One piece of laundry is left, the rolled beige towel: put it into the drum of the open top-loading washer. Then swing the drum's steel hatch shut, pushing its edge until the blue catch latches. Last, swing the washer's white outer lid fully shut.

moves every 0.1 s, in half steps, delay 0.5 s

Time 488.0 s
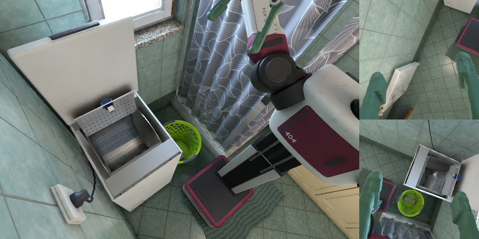C560 R536565337461586467430495571100e555557400 L619569216458590487521524595100e685560214

hold
R497504502501504502500
R491510504505510504500
R484518508507516507500
R477524513509522511500
R471528514510526512500
R469530518512528514500
R470532520512530514500
R468536521512532514500
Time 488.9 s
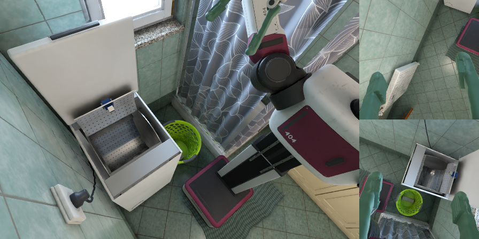C560 R534567338456586473435491576100e555557400 L619569216458590487521524595100e685560214

R469538523512532511500
R470538524512532511500
R470542527509532511500
R471544529508532509500
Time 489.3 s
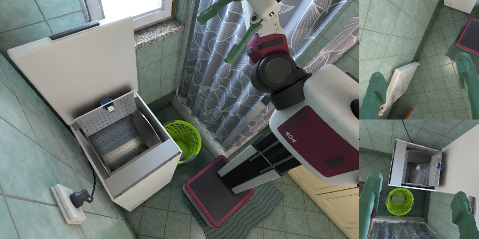C560 R527574342443582491454478586100e555556400 L619569216458590487521524595100e685560214

R471546529510532508500
R473550532509534506500
R477552534508534504500
R478554536508534504500
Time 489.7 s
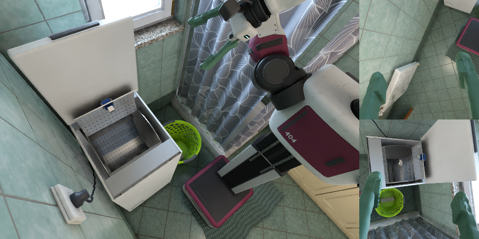C560 R521583347437576513479467592100e554555398 L619569216458590487521524595100e685560214

R479558538505534504500
R482562538504534502500
R486568540503536501500
R491572544503536501500
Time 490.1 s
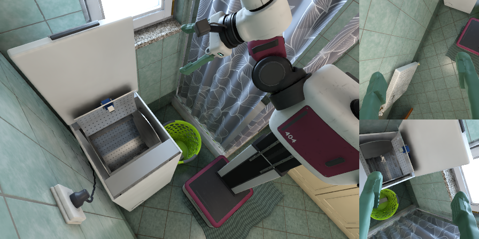C560 R514594354439572534505461592100e549554395 L619569216458590487521524595100e685560214

R496578545502534503500
R503584548499536506500e476534499
R510586551499536506500e482514495
R513586549497532507500e485540510
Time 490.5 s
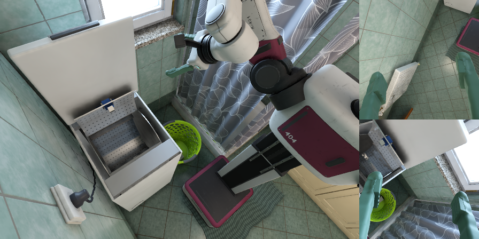C560 R510608363449569552530458585100e541557392 L619569216458590487521524595100e685560214

R517586548496530508500e487574528
R521588551494532506500e497582535
R524590551494532506500e508580538
R527590549494532509500e521582539
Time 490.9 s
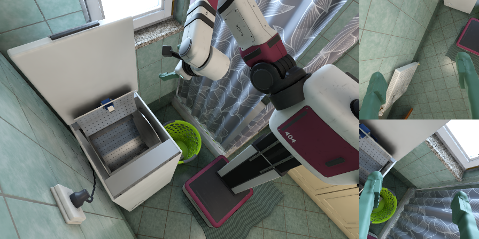C560 R510627374462567564554459574100e535564392 L619569216458590487521524595100e685560214

R532588548495532511500
R535586546495532511500
R537588545495532511500
R540590543495530511500
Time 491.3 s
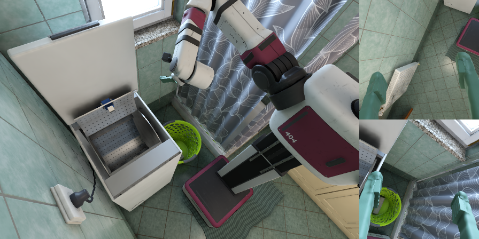C560 R514647385474567570572465560100e534581399 L619569216458590487521524595100e685560214

R541590540495530511500
R541590537495532511500
R542590535495530511500
R542590532493528512500
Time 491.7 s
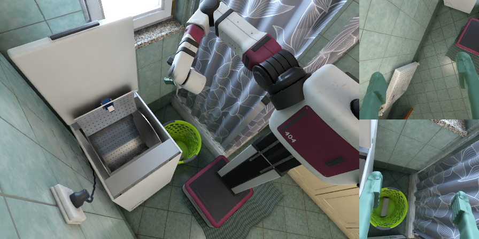C560 R521666396486568572587474541100e543600407 L619569216458590487521524595100e685560214

R543586529493528512490
R540578524495524511500
R534566519496518508485
R525548512496514505500
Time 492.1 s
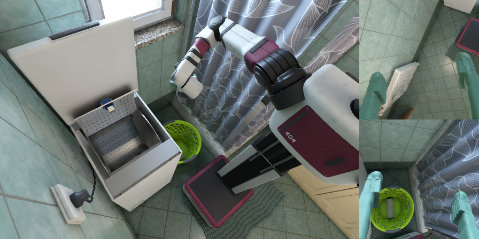C560 R531686405498570572596483520100e557617411 L619569216458590487521524595100e685560214

R514528507498508504500
hold
R500500500498500501500
hold
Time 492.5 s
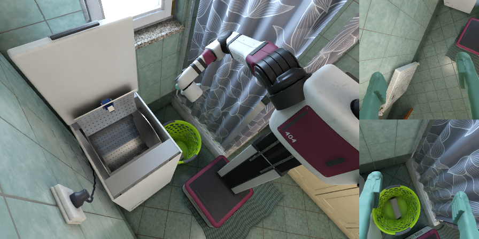C560 R539704411505572569600490502100e568629409 L619569216458590487521524595100e685560214

hold
R500500500
hold
hold
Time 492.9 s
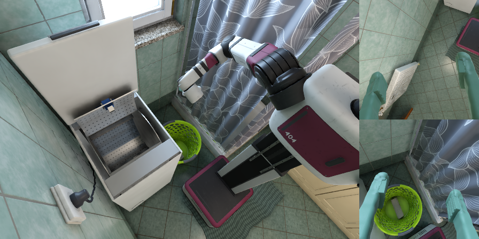C560 R541708412507573568600492499085e571631409 L619569216458590487521524595100e685560214

R500502500 L500502500
R500506500 L500506500e500506500
R499512498e500514500 L500512500e501512502
R499518498e500520500 L500518500e501518502
R500524500e500524500 L500524500e501526502
R500530500e500530500 L500532500e501532502
R500536500e500536500 L500536500e500538500
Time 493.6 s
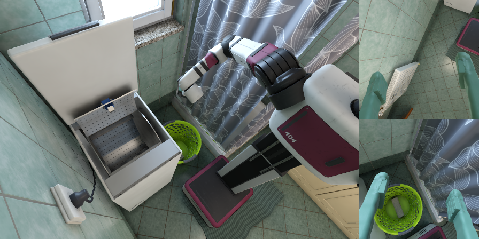C560 R541708412507573568600492499085e571631409 L619569216458590487521524595100e685560214

R500542500e502542499 L502542499e497544492
R500548500e502548496 L502548499e492552484
R500550500e504550495 L499550498e490554481
R500542500e502542499 L499544498e496544493
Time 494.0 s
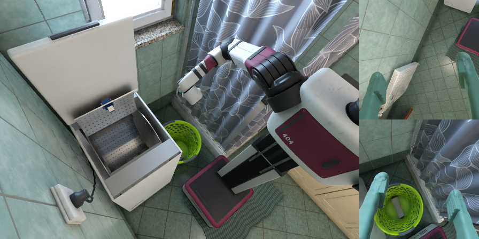C560 R541713412506573568600492499085e571636409 L619574216458590487521524595100e685566214

R500540500e500540500 L500540500e500540500
R501540502e500540500 L501540502e500540500
R500540500e500540500 L501540502e500540500
R500538500e500540500 L501540502e500540500
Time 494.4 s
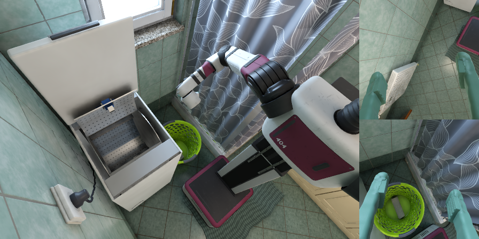C560 R541723412507573568600492499085e571647408 L619584216458590487521524595100e684577211

R500536500e498538501 L500538500e503536505
R500538500e500538500 L501538497e501538502
R500538500e500540500 L502538499e501538502
R500542500e500542500 L500540500e499542498
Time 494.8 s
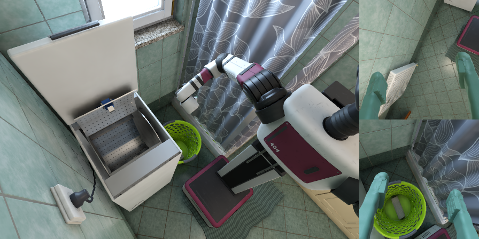C560 R541732412507573568600492499085e571656408 L619594216458590487521524595100e684586210

R500540500e500540500 L500540500e500540500
R500538500e500538500 L500538500e502538503
R500540500e500540500 L500542500e498542497
R500540500e500542500 L500542500e499542498
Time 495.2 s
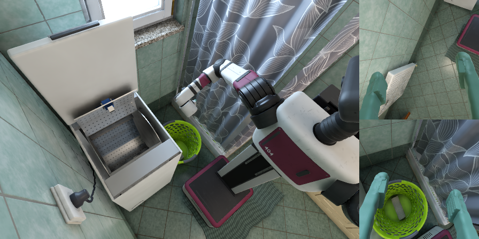C560 R541741412507573568600492499085e571664408 L619603216458590487521524595100e684595211

R500540500e500540500 L500538500e503538505
R500538500e500538500 L500538500e503536505
R500542500e502542499 L501542502e498544497
R500542500e500542500 L501542502e499542498
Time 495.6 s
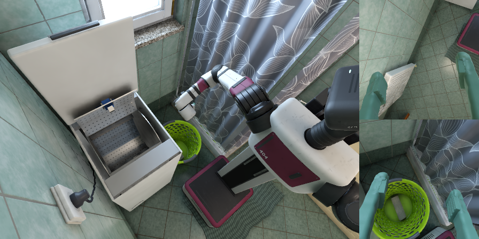C560 R541750412506573568600492499085e571674408 L619611216458590487521524595100e684604210

R500538500e500540500 L499538498e502538503
R500536500e500538500 L499538498e502536503
R500540500e500540500 L500542500e497542495
R500540500e500540500 L501540502e499542498
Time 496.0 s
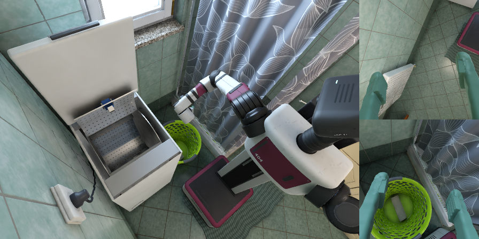C560 R541759412506573568600492499085e571683408 L619621216458590487521524595100e684613210

R500538500e500538500 L500536500e502538503
R500536500e500538500 L502536499e502536503
R500538500e500540500 L500540500e500540500
R500542500e500542500 L500542500e499542498
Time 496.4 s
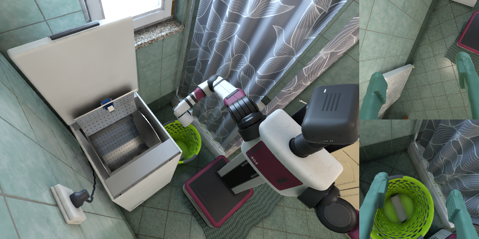C560 R541768412506573568600492499085e571692408 L619630216458590487521524595100e684622210

R500542500e500542500 L500540500e500540500
R500540500e500540500 L500540500e500540500
R500538500e500538500 L500538500e501538502
R500536500e498538501 L500536500e502536503
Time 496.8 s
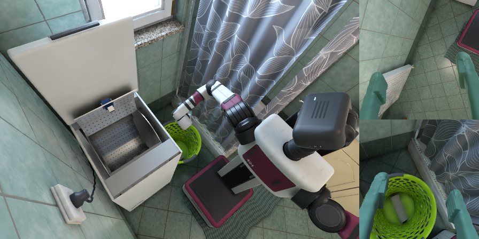C560 R541777412506573568600492499085e571700408 L619638216458590487521524595100e684631211

R500538500e500538500 L500538500e500538500
R500538500e500540500 L500540500e499540498
R500540500e500540500 L500540500e499542498
R500538500e500540500 L500538500e500540500
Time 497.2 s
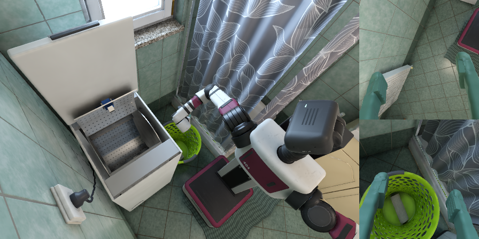C560 R541786412507573568600492499085e571709408 L619647216458590487521524595100e684640211

R500536500e500538500 L500536500e503536505
R500536500e498536501 L500536500e503536505
R500534500e499536503 L500534500e505534508
R500530500e498530504 L500530500e509526518
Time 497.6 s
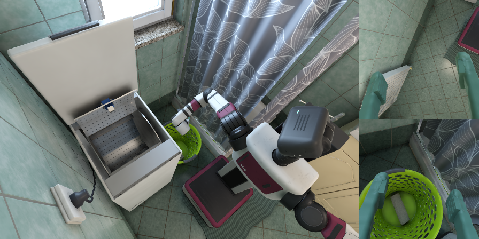C560 R541794412506573568600492499085e571718408 L619656216458590487521524595100e684648210

R500524500e496524505 L500524500e509520518
R502516499e498518501 L500516500e504516509
R500510500e500510500 L500510500e500510500
L500504500
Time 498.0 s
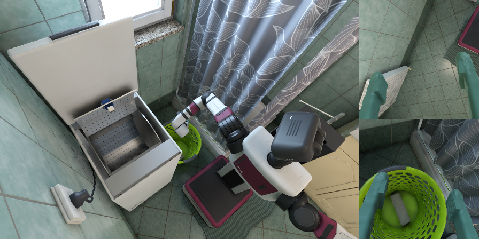C560 R541803412506573568600492499085e571726408 L619664216458590487521524595100e684656212

hold
hold
hold
R500504500 L500504500
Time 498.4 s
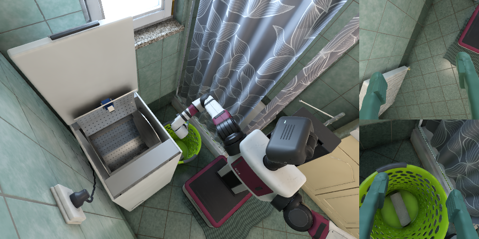C560 R541807412506573568600492499085e570730409 L619669216458590487521524595100e686659214

R500510500e500510500 L500510500e499510498
R500518500e500518500 L500518500e501518502
R500526500e500528500 L500526500e501528502
R500534500e500534500 L500534500e500536500
R502542499e502542499 L502542499e497544492
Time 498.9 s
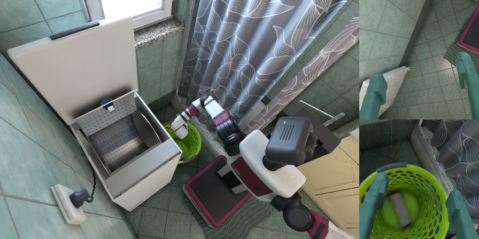C560 R541808412506573568600492499085e571730409 L619669216458590487521524595100e685660214

R500548500e504550495 L502550499e490554481
R499550498e504550495 L499550498e488556479
R499544498e501544497 L500544500e495546492
R500538500e500538500 L501540502e501538502
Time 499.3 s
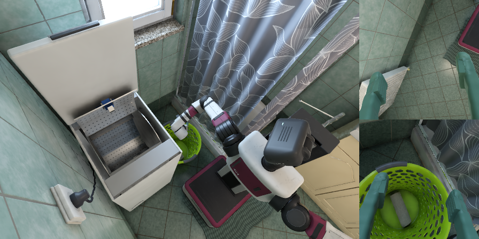C560 R541812412506573568600492499085e571736409 L619674217458590487521524595100e685666214

R501538502e500538500 L501540502e501538502
R501540502e500540500 L500540500e499540498
R500538500e500540500 L499538498e501538502
R500536500e500538500 L500536500e503536505
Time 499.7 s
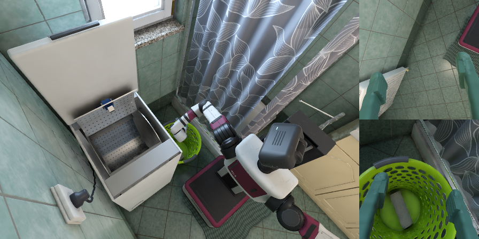C560 R541823411507573568600492499085e571747408 L619685216458590487521524595100e683677210

R500536500e498538501 L500536500e503536505
R500540500e500540500 L500540500e499542498
R500540500e500540500 L500540500e499540498
R500538500e500538500 L500538500e501538502
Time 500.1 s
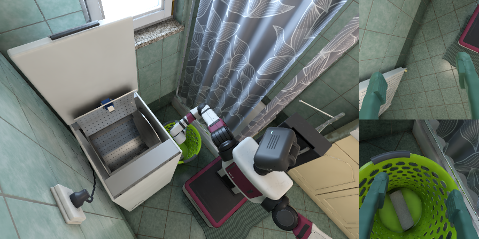C560 R541832412507573568600492499085e571755408 L619693216458590487521524595100e684686210

R500536500e498538501 L500536500e502536503
R500540500e500540500 L500540500e498540497
R500540500e500540500 L500540500e499540498
R500540500e500540500 L500540500e499540498
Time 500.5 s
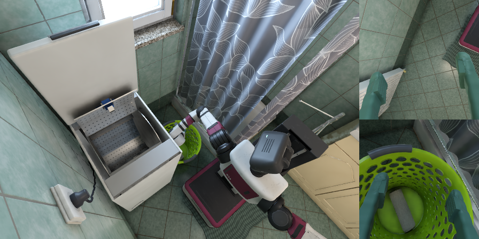C560 R541840412507573568600492499085e571764408 L619702216458590487521524595100e684694211

R500536500e498538501 L502536499e502538503
R500536500e498538501 L502538499e503536505
R500540500e500540500 L500542500e501540502
R500542500e502542499 L500542500e499542498
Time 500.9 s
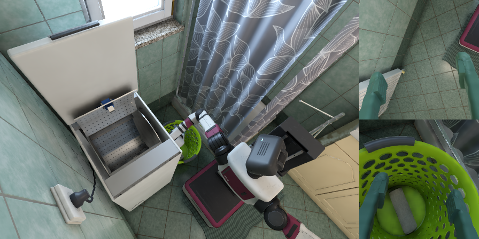C560 R541849412507573568600492499085e571773408 L619711216458590487521524595100e684703210

R500542500e500542500 L500540500e500540500
R500540500e500540500 L500540500e501540502
R500540500e500540500 L500540500e501540502
R500538500e500540500 L500538500e502538503
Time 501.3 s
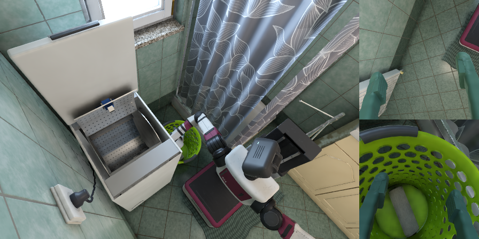C560 R541858412506573568600492499085e571781408 L619719216458590487521524595100e684712211

R500534500e498536501 L500534500e505532511
R500526500e496528505 L501526502e511522524
R500518500e498518504 L501518502e508514516
L500508500e502508503
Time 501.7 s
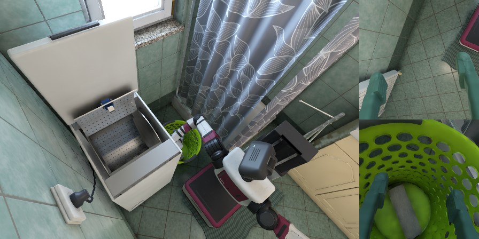C560 R541867412506573568600492499085e571791408 L619729216458590487521524595100e684721211

R500502500
hold
hold
hold
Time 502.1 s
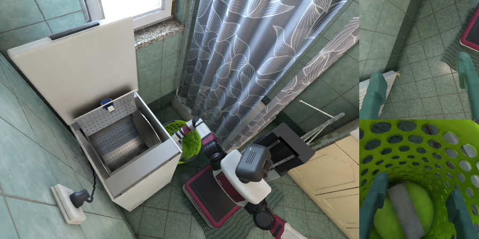C560 R541874412506573568600492499085e570797409 L619735216458590487521524595100e686726214

R501514497496496498500
R503528493489490495500
R507542488485486491500
R509552485481482489500
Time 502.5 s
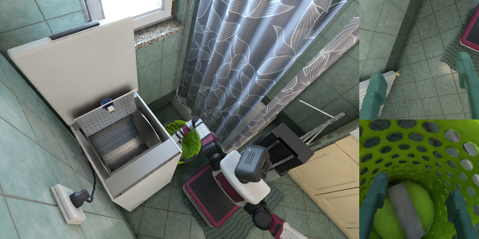C560 R541874412506573568600492499085e570797409 L619736216458590487521524595100e686727214

R507560481477478491500
R508566480476474492500
R510570482476474492500
R510572482475474495500
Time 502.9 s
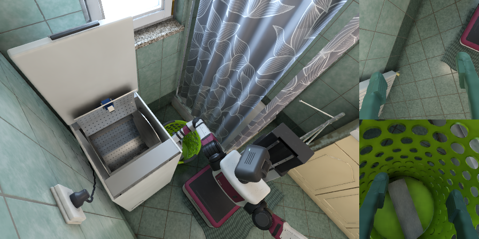C560 R542880410505577563599488506085e573799408 L619736216458590487521524595100e686727214

R510578479476472499500
R510584479478472500500
R511588481481474503500
R509586485484476505500
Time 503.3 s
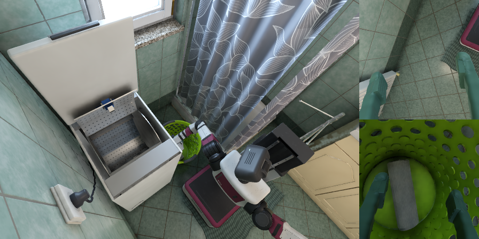C560 R544895406501587549595484526085e578805405 L619736216458590487521524595100e685727214

R504572492490482507500
R499558498496488508500
R497548507500492507500
R497544509503496505500
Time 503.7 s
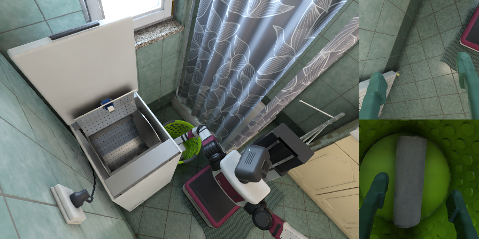C560 R546913402493594534587489548085e582813398 L619736216458590487521524595100e685727214

R497540509505498504500
R497532509505498504500
R499518506
R499504503501500502500
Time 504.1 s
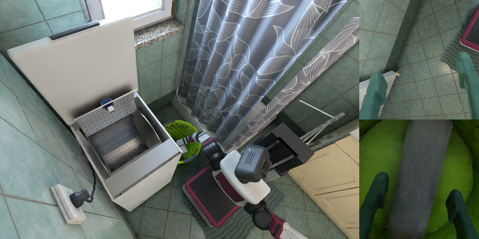C560 R546928402485595529582495557085e580821389 L619736216458590487521524595100e685727214

hold
R501500502
hold
hold
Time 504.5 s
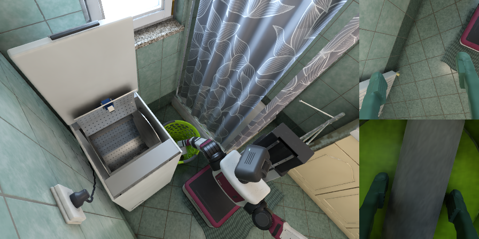C560 R545935403482593531581496558085e573825381 L619736216458590487521524595100e685727214

R500500500500500500460
R500500500500500500460
R500500500500500500460
hold
R500500500500500500460
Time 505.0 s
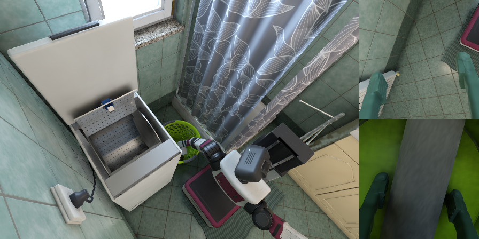C560 R545935403482593531581496558085e573825381 L619736216458590487521524595100e685727214

R500500500500500500462
hold
hold
hold
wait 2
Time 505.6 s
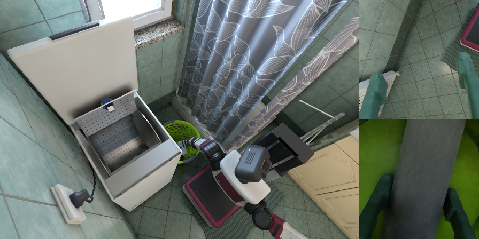C560 R545935403482593531581496558064e573825381 L619736216458590487521524595100e685727214

hold
R500496500500500500490
R499480496499506496490
R498460494498512489490
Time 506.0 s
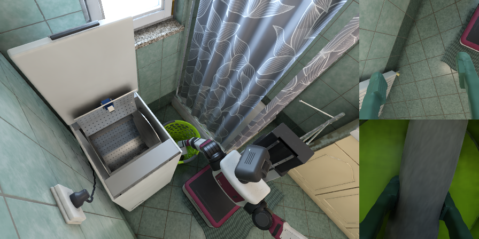C560 R545935403482593531581496558043e573825381 L619736216458590487521524595100e685727214

R502436492500518486500
R503418491503522486500
R503410498510528489490
R500414507516532492490
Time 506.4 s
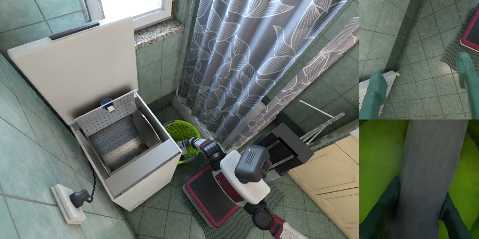C560 R545934403483593532582496557042e575824384 L619736216458590487521524595100e685727214

R497420514519532497490
R497424517522530500490
R497428517523530502490
R497430517524530503490
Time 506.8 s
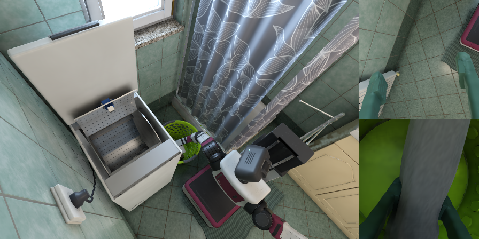C560 R546918402496594535589487545036e580816396 L619736216458590487521524595100e685727214

R497432517525528505490
R497436517524526508490
R498442516523524509490
R497446514523522509490
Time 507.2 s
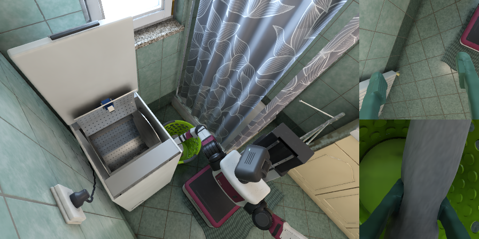C560 R545900405507588548596482520028e577809402 L619736216458590487521524595100e685727214

R498458511520518508490
R497470507513512506500
R498484504507506503500
hold
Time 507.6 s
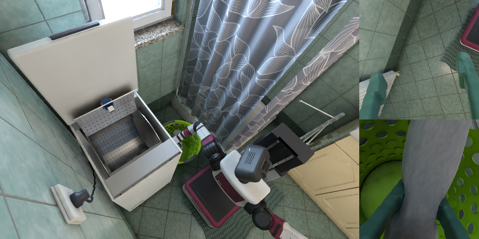C560 R545886408513579560599486497024e573804405 L619736216458590487521524595100e685727214

hold
hold
hold
R500498500 L500496500
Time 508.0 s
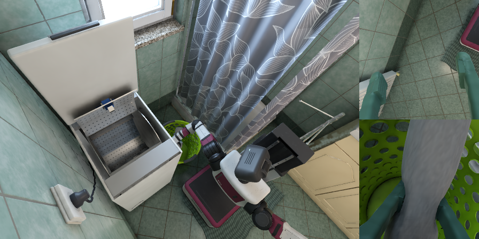C560 R544877410516572568599492485022e571802406 L619736216458590487521524595100e685727214

R500492500e500492500 L500490500e500492500
R500484500e502484499 L500484500e498486494
R500478500e502478499 L500480500e498480494
R500472500e500472500 L500474500e499472498
R500466500e500466500 L500466500e500466500
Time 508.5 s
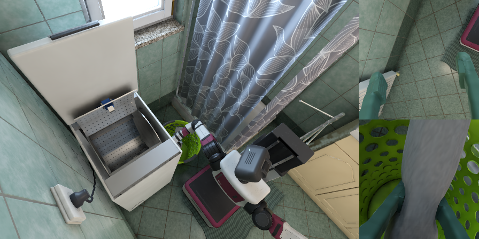C560 R544877410516572568598493484022e570802406 L619736216458590487521524595100e686726215

R500460500e500460500 L500460500e502458503
R500454500e499456503 L500454500e504452509
R500450500e498452504 L500450500e505446516
R500454500e499454503 L500452500e504452509
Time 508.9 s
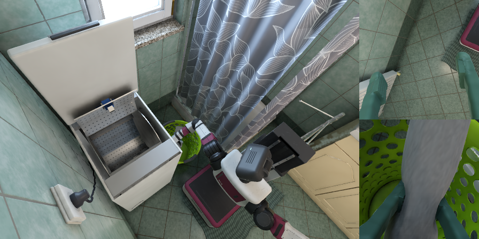C560 R544872410516572568598493484022e571797406 L619731216458590487521524595100e685722214

R502458499e500458500 L500456500e501458502
R502458499e500458500 L499458498e501458502
R500458500e500458500 L499460498e501458502
R500462500e500462500 L500462500e499464496
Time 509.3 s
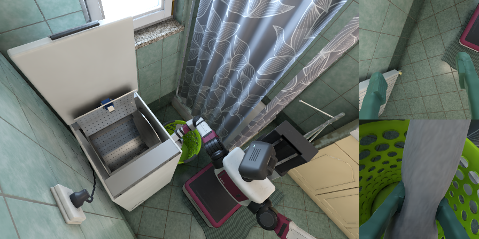C560 R544862410516572568599493484022e570787407 L619721216458590487521524595100e686711216

R500462500e502462499 L500462500e499462496
R500460500e500460500 L500460500e500460500
R500460500e500460500 L500462500e500460500
R500462500e500462500 L500462500e499464498
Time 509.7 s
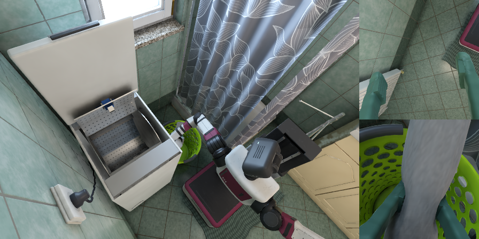C560 R544852410516572568598493484022e570777407 L619711216458590487521524595100e686701217

R500460500e500460500 L500460500e501460502
R500460500e500460500 L500460500e501460502
R501462502e500462500 L500462500e500462500
R500462500e500462500 L500462500e500462500
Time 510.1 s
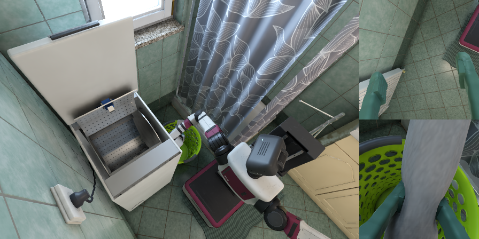C560 R544844410516572568598493484022e570769407 L619702216458590487521524595100e686693217

R500462500e500462500 L500462500e500462500
R500462500e500462500 L500462500e500462500
R500462500e500462500 L500462500e500462500
R500460500e500462500 L500462500e500460500
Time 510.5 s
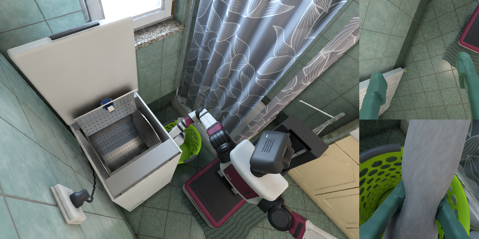C560 R544835410516572568598493484022e570760407 L619694216458590487521524595100e686684217

R500460500e500462500 L500462500e500460500
R500462500e500462500 L500462500e500462500
R500466500e501466497 L500466500e498466494
R500462500e500462500 L500462500e499462498
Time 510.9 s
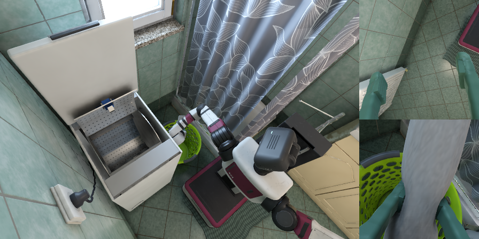C560 R544826410516572568598493484022e570751407 L619685216458590487521524595100e687675217

R500460500e500460500 L500460500e500460500
R500462500e502462499 L500460500e499462498
R500460500e500462500 L500460500e500460500
R500460500e500462500 L500462500e499462498
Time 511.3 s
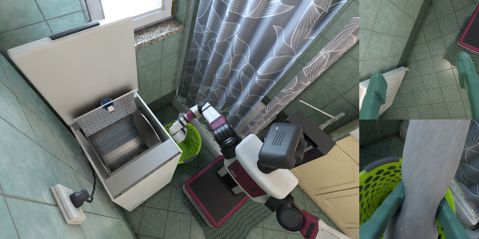C560 R544818410516572568598493484022e570743407 L619677216458590487521524595100e686667217

R500462500e500462500 L500462500e499462498
R500460500e500460500 L500460500e501460502
R500460500e500460500 L500460500e501460502
R500460500e500462500 L500460500e500460500
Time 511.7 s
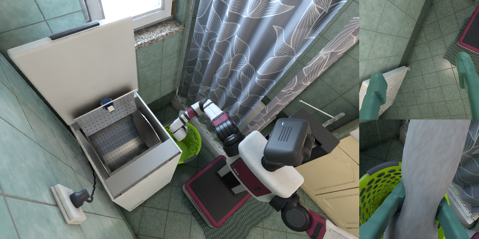C560 R544809410516572568598493484022e570734407 L619668216458590487521524595100e686658217

R500462500e502462499 L500462500e499462496
R500460500e500460500 L500460500e500460500
R500460500e500460500 L500458500e501458502
R500460500e500460500 L500460500e500460500
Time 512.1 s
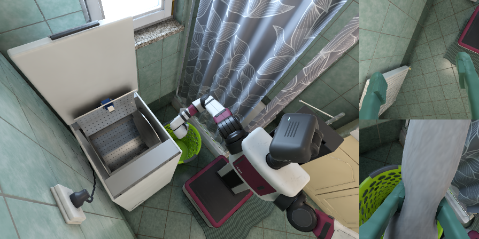C560 R544800410516572568598493484022e570725407 L619659216458590487521524595100e686649217

R500460500e500462500 L500462500e499462498
R500462500e500462500 L500462500e499462498
R500462500e502462499 L500462500e499464496
R500466500e502466496 L500466500e497468488
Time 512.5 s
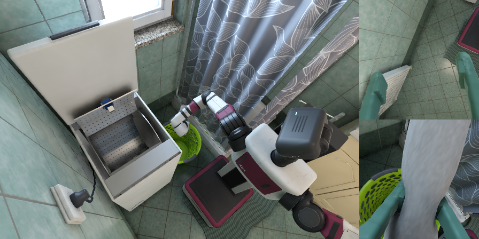C560 R544791410516572568598493484022e570716407 L619650216458590487521524595100e686640217

R500472500e504470495 L500472500e492476481
R500478500e502478496 L499478498e494480487
R500484500e500484500 L499486498e499486498
R500490500e498492501 L502492499e501492502
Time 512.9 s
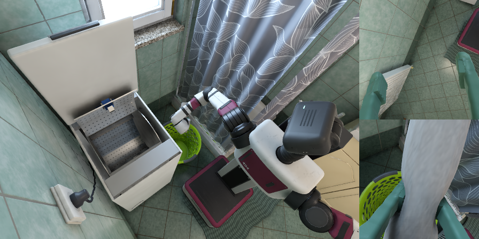C560 R544783410516572568598493484022e570708407 L619641217458590487521524595100e686632216

Le501496502
hold
hold
R500496500 L500496500
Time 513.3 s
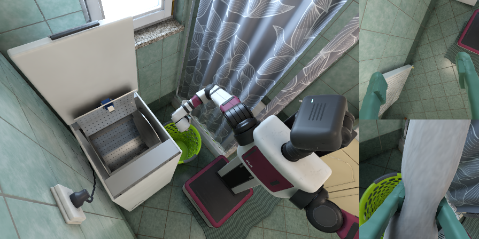C560 R544778410516572568598493484022e571702406 L619637216458590487521524595100e685627214

R500486500e500488500 L500486500e501486502
R500472500e500472500 L501472502e499472498
R500458500e498458501 L500458500e502456506
R500448500e496450505 L500448500e506444520
R500450500e498452504 L500450500e504448514
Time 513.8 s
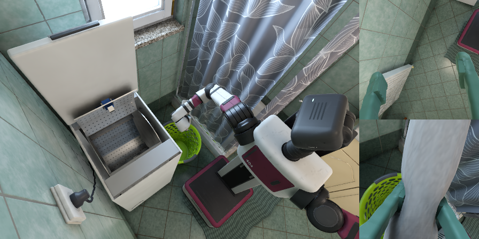C560 R544777410516572568598493484022e571702406 L619636216458590487521524595100e686626214

R502456499e498458501 L500456500e501456504
R502462499e502462499 L500462500e499462498
R500464500e502464499 L499464498e499464496
R500462500e500462500 L500462500e499462498
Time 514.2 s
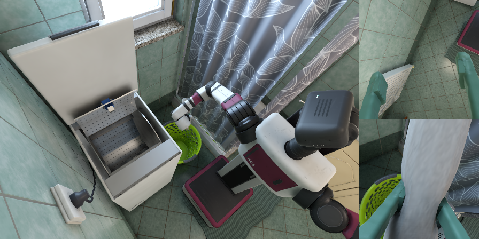C560 R544771410516572568598493484022e570696406 L619630216458590487521524595100e686621215

R500464500e502462499 L500464500e499464496
R500472500e504470495 L500472500e493476478
Le492492481
hold
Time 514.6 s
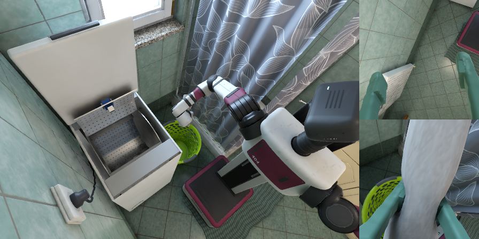C560 R544760410516572568598493484022e570684407 L619619216458590487521524595100e686608217

hold
L501498502
hold
R498496501
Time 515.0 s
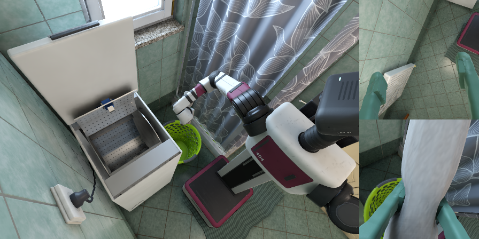C560 R544753410516572568598492484022e571678406 L619612217458590487521524595100e685603214

R487482494502498503500
R472466490503494508500
R456448484503490512500
R444432480504486514500
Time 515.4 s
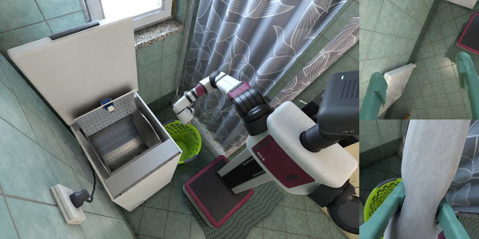C560 R544754410516572568598493484022e571678406 L619612216458590487521524595100e685603214

R436424475505484516500
R431422471505484518500
R427424469502482521500
R424428464500480522500
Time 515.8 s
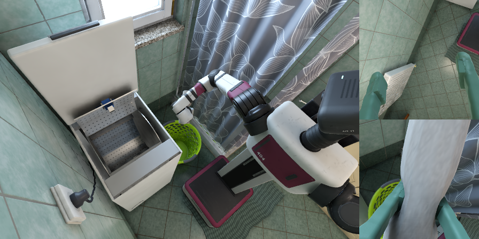C560 R540748409511571569599497487022e567674408 L619612216458590487521524595100e685603214

R417440461498480526500
R410454458493480529500
R404474456487482528500
R401494455482486526500
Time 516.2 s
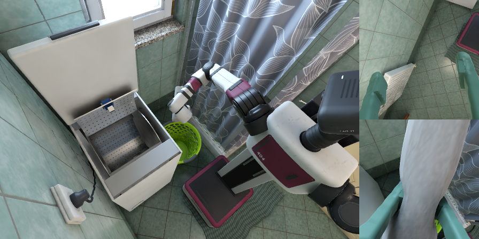C560 R525732402493570571599510500022e555663409 L619612216458590487521524595100e686603214

R400512453477488527500
R403524454474488526500
R407534453471492521500
R410540451467494519500
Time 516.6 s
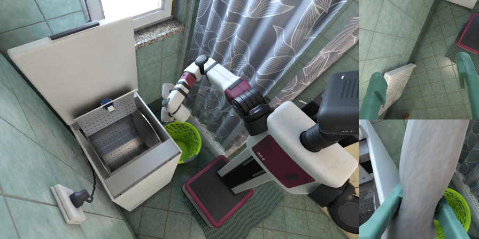C560 R507720393469569566594530513022e546657406 L619612216458590487521524595100e686603214

R415548451466498518500
R423554452466502513500
R437562455465508509500
R450570456466512506500
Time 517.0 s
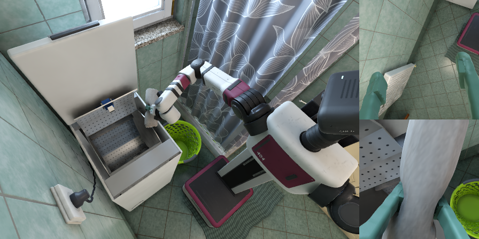C560 R485723383451571550586549513022e543665402 L619612216458590487521524595100e686603214

R463574462471518503500
R478574467472524497500
R492572469476526492500
R501570473478526488500
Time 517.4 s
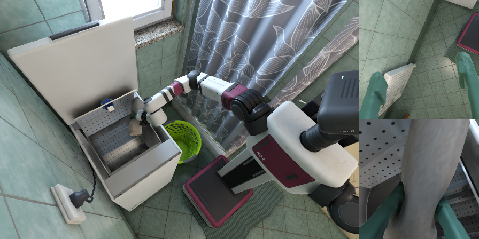C560 R466734373444576532580560498022e540676393 L619612216458590487521524595100e685603214

R508564476478526485500
R513558477482526483500
R516552477483524482500
R519546478482524480500
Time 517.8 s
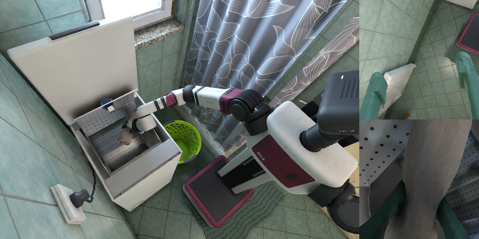C560 R459749365448583523578556473022e536685380 L619612216458590487521524595100e686603214

R520540480482524480500
R521534481485522481500
R519524485490518485500
R517516489492512488500
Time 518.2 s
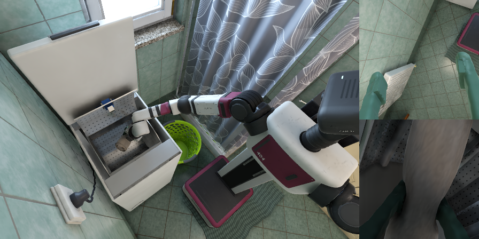C560 R460763359463591519576542450022e531688369 L619612216458590487521524595100e686603214

R508508495496506493500
R502500499
hold
hold
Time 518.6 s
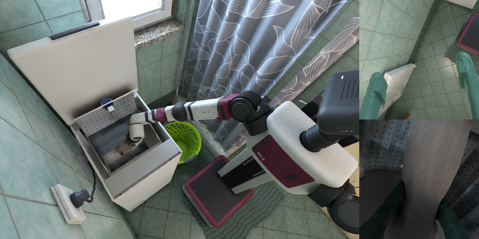C560 R465772355479597513570524433022e525686359 L619612216458590487521524595100e686603214

hold
R500510500e500508500 L500510500e499510498
R500524500e500524500 L500524500e499524498
R499538498e497534495 L500538500e497540495
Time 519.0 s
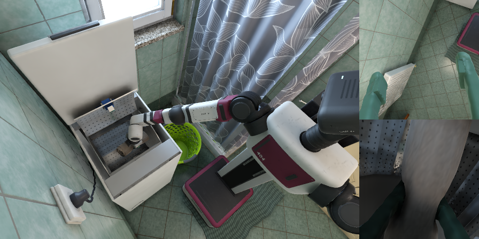C560 R466773354484598511568519430022e524685357 L619612216458590487521524595100e686603214

R500550500e489532483 L500550500e491554482
R499550498e488532482 L499550498e490554481
R499542498e495536492 L501542497e496544493
R500538500e499538498 L502540499e500540500
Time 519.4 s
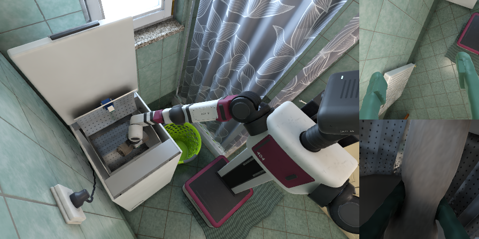C560 R466775354484598511568519430022e524687357 L619614217458590487521524595100e685606214

R499538503e502540503 L501538502e502538503
R498532501e511548517 L501532502e509528518
R500520500e514542525 L501518502e512514526
hold
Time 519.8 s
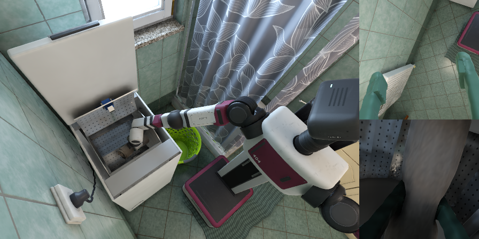C560 R466785354484598511568519430022e522695354 L619625216458590487521524595100e684617211

hold
hold
hold
hold
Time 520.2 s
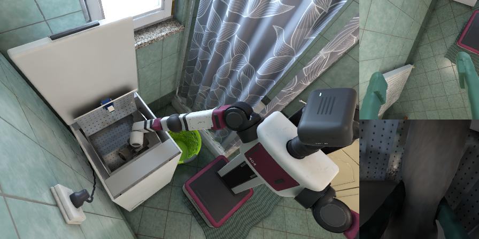C560 R466793354484598511568520430022e524704357 L619632216458590487522524595100e685623214

R500500500500500500540 L500500500
hold
hold
hold
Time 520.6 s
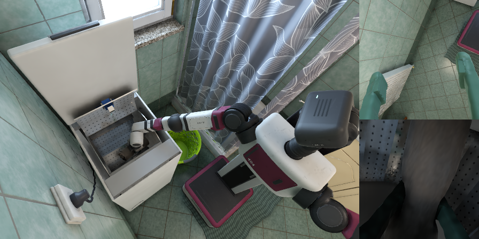C560 R466793354484598511568520430022e524705357 L619632216458590487521524595100e685623214

hold
hold
hold
hold
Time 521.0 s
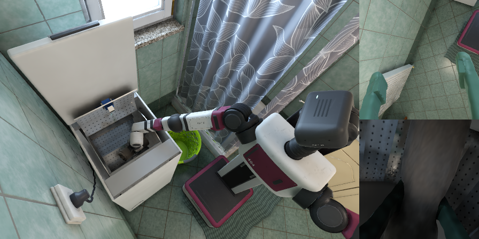C560 R466793354484598511568520430038e524705357 L619632216458590487521524595100e685623214

hold
hold
hold
hold
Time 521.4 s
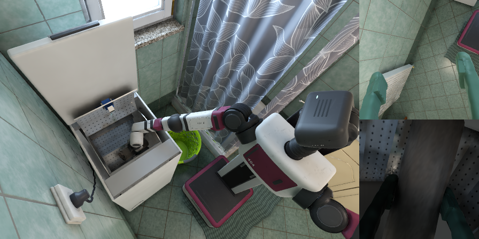C560 R466793354484598511568520430062e524705357 L619632216458590487521524595100e685623214

hold
hold
hold
R500498500 L500498500
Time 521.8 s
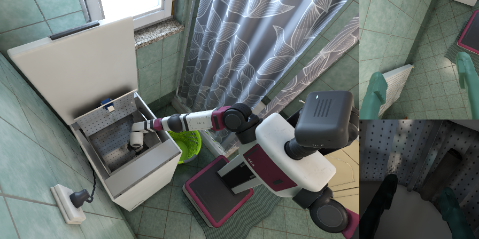C560 R466793354484598511568520430062e524705357 L619632216458590487521524595100e685623214

R500488500e500488500 L500488500e499488498
R501472502e499470498 L500472500e498474497
R500458500e502460503 L500460500e501458502
R500448500e507464514 L501450502e505446516
R501450502e506464513 L501450502e505448516
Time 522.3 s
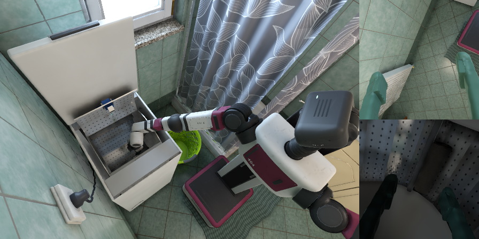C560 R466793354484598511568519430062e524705357 L619632216458590487521524595100e686623214

R503458501e503462505 L500456500e502456506
R502462499e500462500 L499462498e499462498
R502462499e499460498 L499462498e499462498
R500460500e500458500 L500460500e500460500
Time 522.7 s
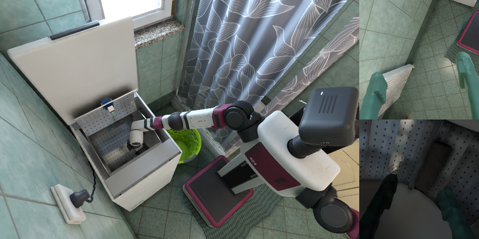C560 R466786354483598511568520430062e524697359 L619625216458590487521524595100e686614216

R500462500e498460497 L501460502e499462498
R500468500e495458489 L501468502e496470486
R500482500e492464484 L500482500e492486477
R499494498
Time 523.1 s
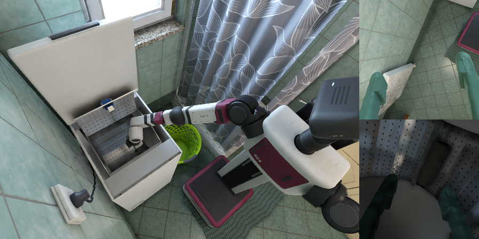C560 R466776354484598511568520430062e525689359 L619615216458590487521524595100e686604217

hold
L500500500
hold
hold
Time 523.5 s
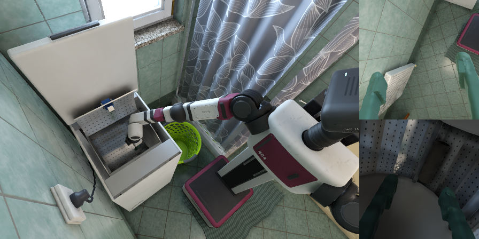C560 R466768354483598511568519430062e524680357 L619607217458590487521524595100e685598214

R492496503500498507500
R481490503500494514500
R472484504502492521500
R466476506501490528460
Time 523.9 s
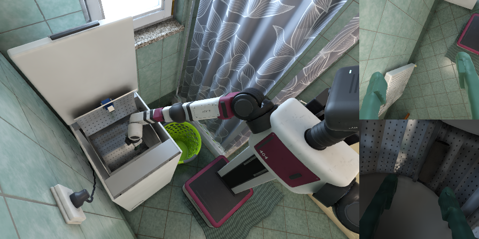C560 R466768354484598511569520430062e524680357 L619608216458590487521524595100e685598214

R466466506500488533460
R466458506499488534460
R470446505496488534500
R473434503493488533500
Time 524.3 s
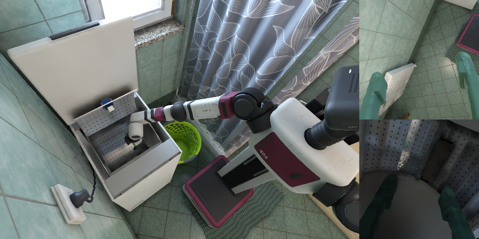C560 R463767355476596511569525432062e526681361 L619607216458590487521524595100e685598214

R477418501491486530460
R483402499490486525460
R492394498490486518461
R499394498492488513500
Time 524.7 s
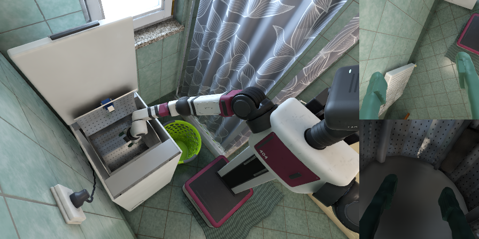C560 R456758356452588508566541438059e533683372 L619607216458590487521524595100e685598214

R503394498493488507500
R505394497494490502500
R508392497494492499500
R507394500498494497500
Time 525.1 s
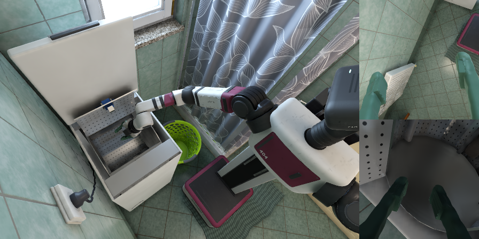C560 R452739356435576497563551441025e538676387 L619607216458590487521524595100e685598214

R503398512501500494500
R495402529503506493500
R486416555504516492500
R479432578503524491500
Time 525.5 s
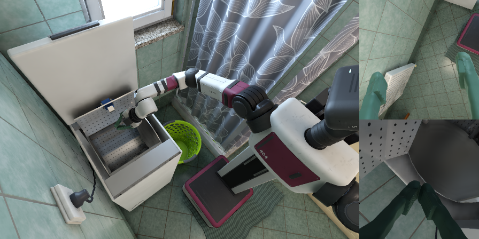C560 R453715355432572487565551444000e536658398 L619607216458590487521524595100e685598214

R482454589503530491500
R487476593503534491500
R494508593500532493500
R496534589499526496500
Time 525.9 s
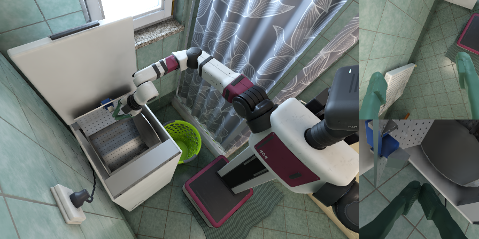C560 R453693360435575489566549444000e534634401 L619607216458590487521524595100e685598214

R498548570498518501500
R500552548499510506500
R503554529500502507500
R506552513499498506500
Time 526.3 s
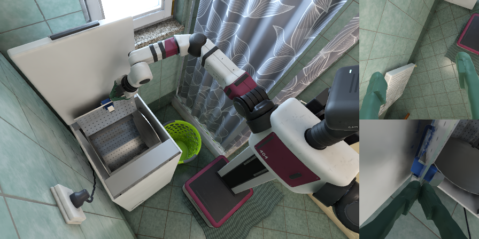C560 R450685379440580505555546430000e535625401 L619607216458590487521524595100e685598214

R516544485498492504500
R527534458498484501500
R539528436499476496500
R544524425499472496500
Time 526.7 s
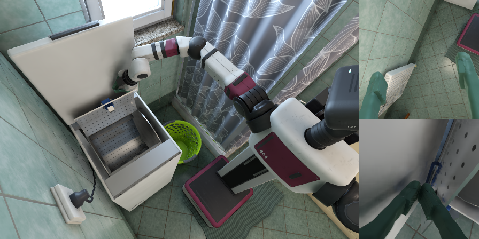C560 R450696393440580511546545424000e537635403 L619607217458590487521524595100e685598214

R548526423501470497500
R549530425501466497500
R549538429502466499500
R550546434503466501500
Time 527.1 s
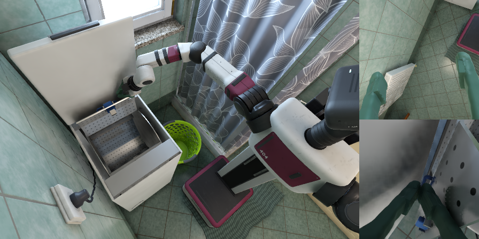C560 R454705388439579504552545428000e539638405 L619607216458590487521524595100e685598214

R549552439504468502500
R546558446506470501500
R541562454508472502500
R536562460508474502500
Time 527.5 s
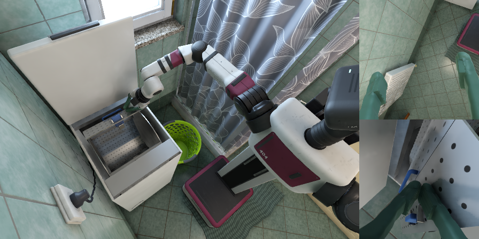C560 R463711373441580492567544440000e541639406 L619607216458590487521524595100e685598214

R529558467508480502500
R522552476510484501500
R518550481510484501500
R515552483510486501500
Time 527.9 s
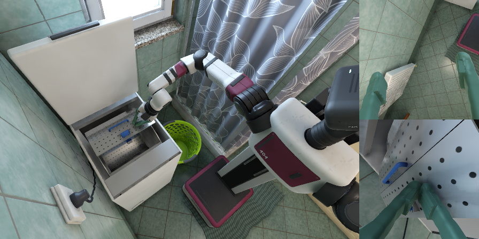C560 R475724358443580480580548463000e547657406 L619607216458590487521524595100e686598214

R512552485513488501500
R511550488513488501500
R511546491512488500500
R507536493510490501500
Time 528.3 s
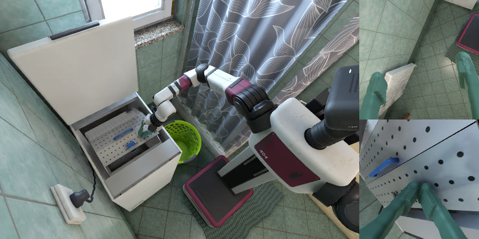C560 R481737352445580477583551479000e552671401 L619607216458590487521524595100e686598214

R505522497
hold
hold
hold
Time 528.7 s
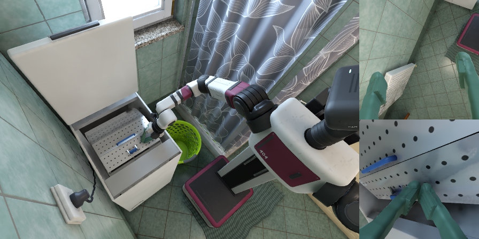C560 R484748348446582479584554492000e556681395 L619607216458590487521524595100e686598214

hold
hold
R487482502504498502500
R473462503507496507500
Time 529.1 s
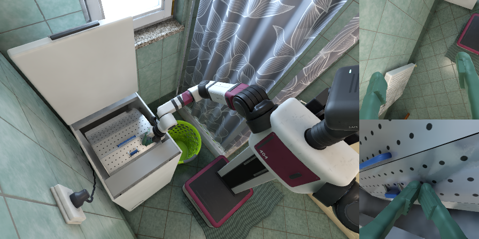C560 R484752348447582480584554497000e557683394 L619607216458590487521524595100e685598214

R463442505510492512500
R454426506515490516500
R449416507518492517500
R448410508520492516500
R448406508522492515500
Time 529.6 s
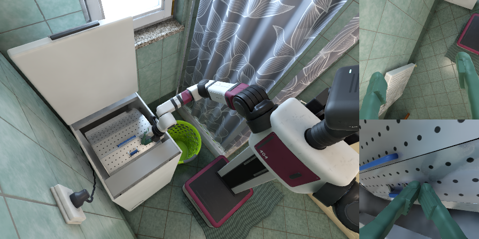C560 R482748348445581481583556500000e554681395 L619607216458590487521524595100e685598214

R452406507522494512500
R455406508524494511500
R456404510523496509500
R459402510523496506500
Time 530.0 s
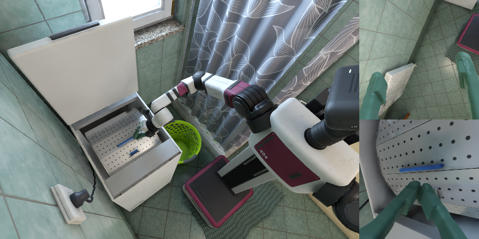C560 R471729350436576487575565513000e545670398 L619607216458590487521524595100e685598214

R463402513524496503500
R466402513524498503500
R469402515523500502500
R472400516522498500500
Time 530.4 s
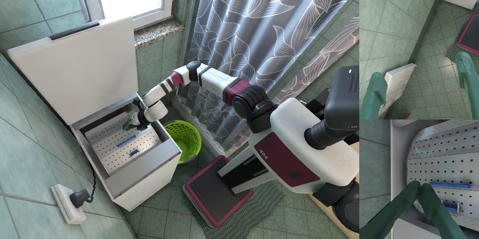C560 R461708352431572497569567528000e536656398 L619607216458590487521524595100e685598214

R475400516521498498500
R477400520519498500500
R481398522518498498500
R484400523515496497500
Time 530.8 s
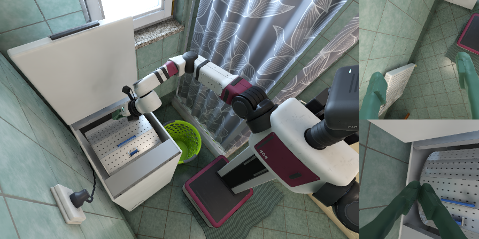C560 R453686355429570509567562541000e529642396 L619607216458590487521524595100e685598214

R485400524515496497500
R487400528514494500500
R489400531513494501500
R490402533512492500500
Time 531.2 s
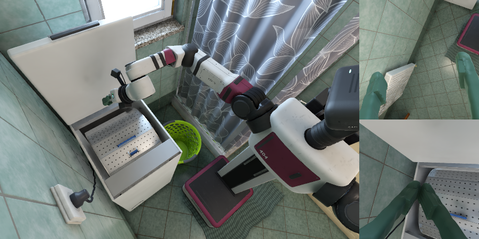C560 R448663359430569518567554551000e526631393 L619607216458590487521524595100e685598214

R491402534512490500500
R492404539511490502500
R492408543509490503500
R491410552509488506500
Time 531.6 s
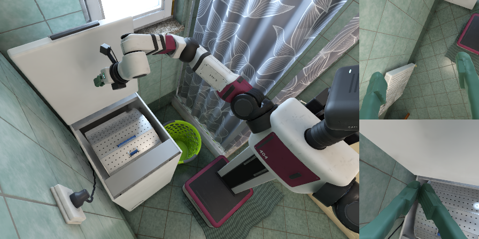C560 R445641365430568522565547560000e525623391 L619607216458590487521524595100e685598214

R487416561510486508500
R479430574512486507500
R471446584512488507500
R465470592514490507500
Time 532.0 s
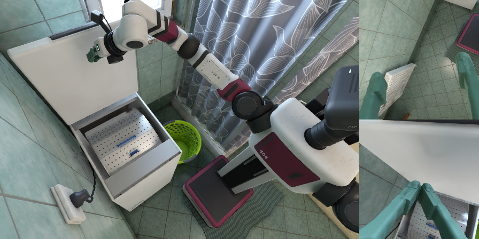C560 R444619374429567521560542568000e524617388 L619607216458590487521524595100e685598214

R463494596517492508500
R465520592518494505500
R470540582519498500500
R481554555517500493500
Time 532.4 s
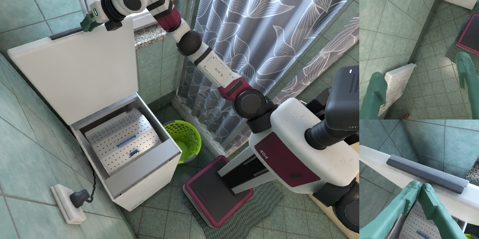C560 R440603389424563517550539577000e523612386 L619607216458590487521524595100e685598214

R493560526513500487500
R503558508508502483500
R507548496505502482500
R506528494502502489500
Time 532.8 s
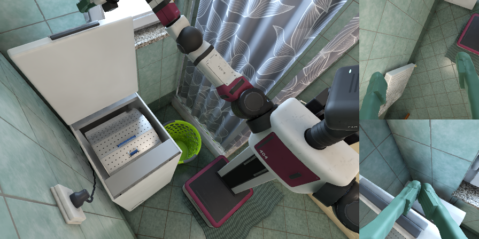C560 R433607409422559520545531584000e523608384 L619607217458590487521524595100e685598214

R503508498
hold
hold
hold
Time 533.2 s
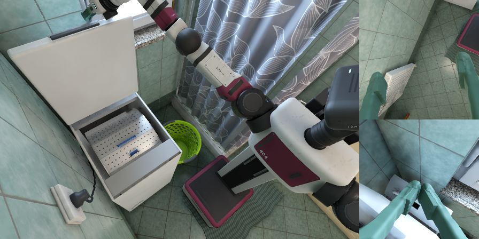C560 R433619412430567524548519586000e522611385 L619607216458590487521524595100e685598214

hold
R512504478503500493500
R526508452503498486500
R538514434504498481500
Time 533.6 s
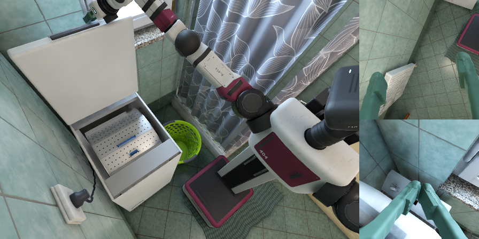C560 R433620412431568525549519585000e522612385 L619607216458590487521524595100e685598214

R549520415505498478500
R552524404508498480500
R549526400511496483500
R549528400509494485500
R553530406508494487500
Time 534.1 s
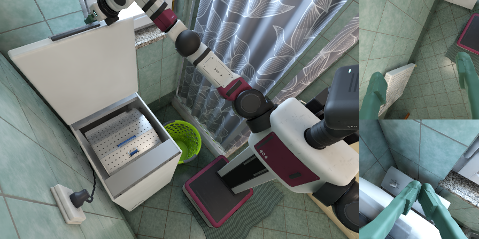C560 R437621407435572526550514586000e524614387 L619607217458590487522524595100e685598214

R556534411508494490500
R558538417506492494500
R560544420504490495500
R559546423502490496500
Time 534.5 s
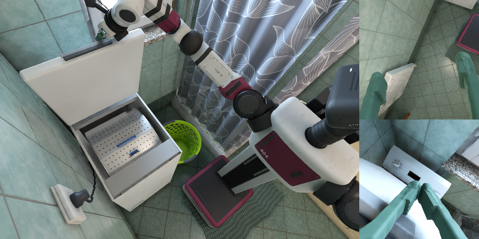C560 R450625388444578529549503587000e526616390 L620607217458590487521524595100e685598214

R559548426501488497500
R557554427499486498500
R556558432497486499500
R555560438496484501500
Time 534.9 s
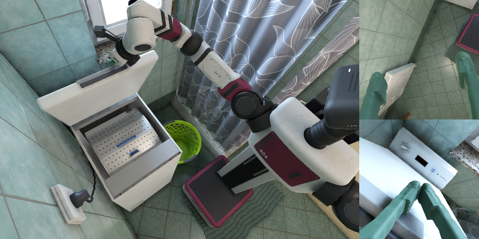C560 R461633369446579530544496590000e527616391 L619607217458590487521524595100e686598214

R553566439493482500500
R551570440490482499500
R548574442489482498500
R545578444487482499500
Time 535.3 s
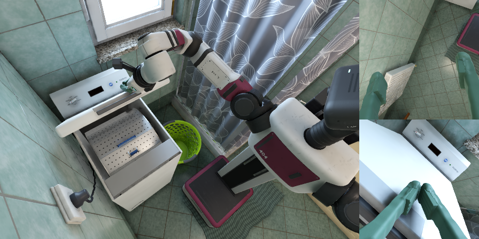C560 R474645353444579526536495593000e525621391 L619607217458590487521524595100e686598214

R540582448486482497500
R536584450485482495500
R534586454484484494500
R533590459484486494500
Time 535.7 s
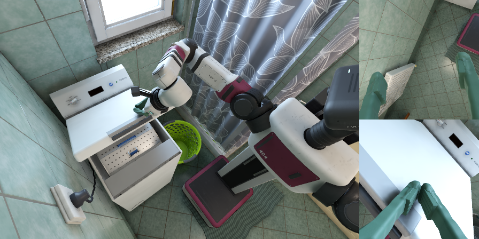C560 R484660340441579514524501597000e523631390 L619607217458590487521524595100e686598214

R531592463484486494500
R527594468486488493500
R521590474487492492500
R517584479487494492500
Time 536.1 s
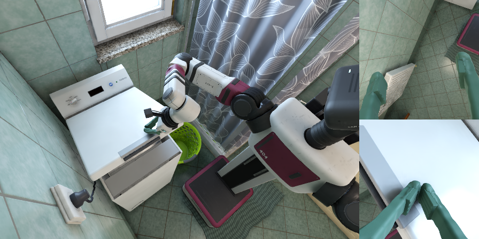C560 R493679329441581498511511599000e524648389 L619607217458590487521524595100e685598214

R512574485489496495500
R508566490492498496500
R507564493495498496500
R507562496495498496500
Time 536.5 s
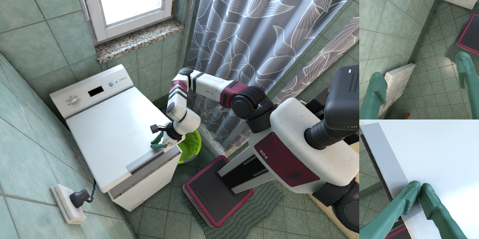C560 R499697323445582484503521598000e531664390 L619607216458590487521524595100e685598214

R506552498495500496500
R506540501
R503522501
R501508502
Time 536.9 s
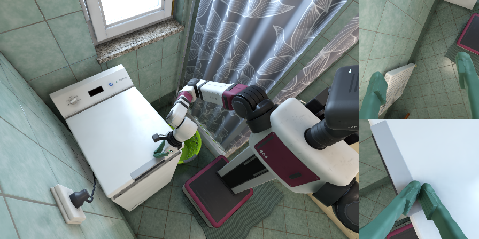C560 R502715319450583475502529596000e546681389 L619607216458590487521524595100e685598214

hold
R498500501500500500500
R498500501
R498506501
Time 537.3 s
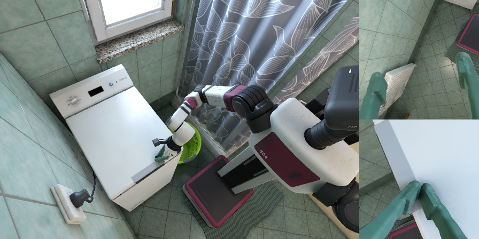C560 R503726318452584473502532595000e553687388 L619607216458590487521524595100e686598214

R500510500
R500512500
R500512500
R500516500
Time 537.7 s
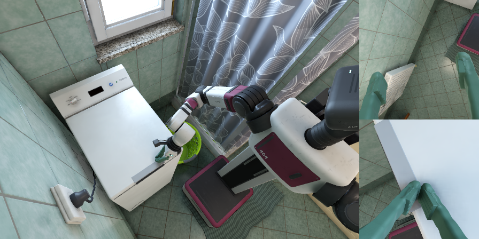C560 R503726318452583473502532595000e553686388 L619607216458590487521524595100e686598214

R497502499500500500500
hold
R499502498499500498500
R500502500
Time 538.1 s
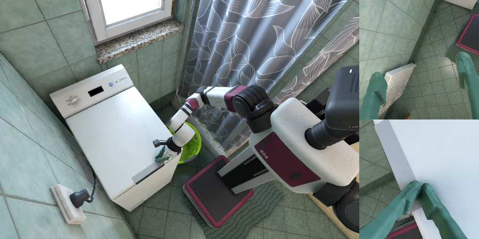C560 R503727318451583473501532595000e555687387 L619607217458590487521524595100e685598214

hold
hold
R502500499500500500520
R504488502
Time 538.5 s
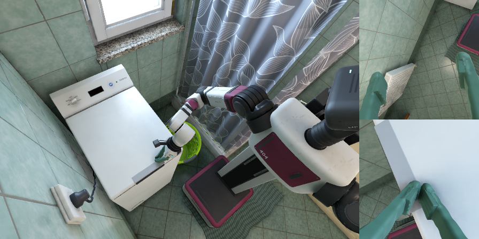C560 R503727318452583473501532595000e554687388 L619607216458590487521524595100e685598214

R507474503499500498540
R508454504500500500540
R512440507500500500540
R512430507500500500540
R512428507502500499540
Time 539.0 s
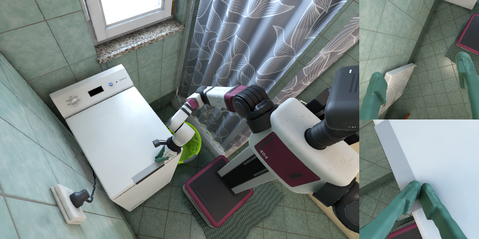C560 R503727318452583472501532595000e554686388 L619607216458590487521524595100e686598214

R512436507502500499540
R511448505500500500540
R508462504500500500540
R505474504500500500540
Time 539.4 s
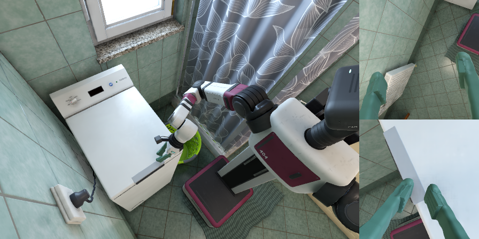C560 R506715319452583472501533595027e545676393 L619607216458590487521524595100e686598214

R501488502500500500532
hold
R500500500
hold
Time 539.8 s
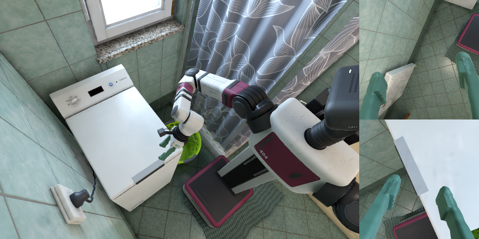C560 R508702321452583472501532595063e536662395 L619607216458590487521524595100e686598214

hold
hold
hold
hold
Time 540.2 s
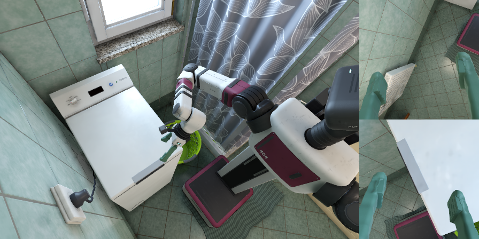C560 R508700321452583473502532595099e535660396 L619607216458590487521524595100e686598214

hold
hold
hold
hold
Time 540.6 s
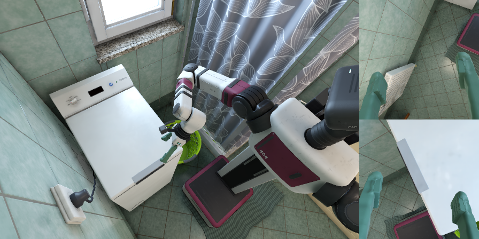C560 R509700321452583473502532595100e535660396 L619607216458590487521524595100e686598214

hold
hold
hold
hold
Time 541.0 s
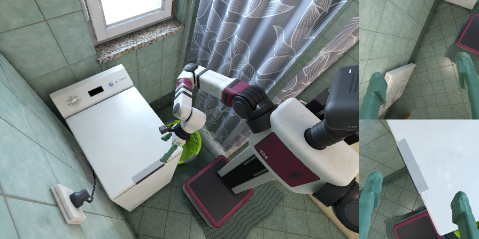C560 R509700321452583473502532595100e535660396 L619607216458590487521524595100e686598214

done
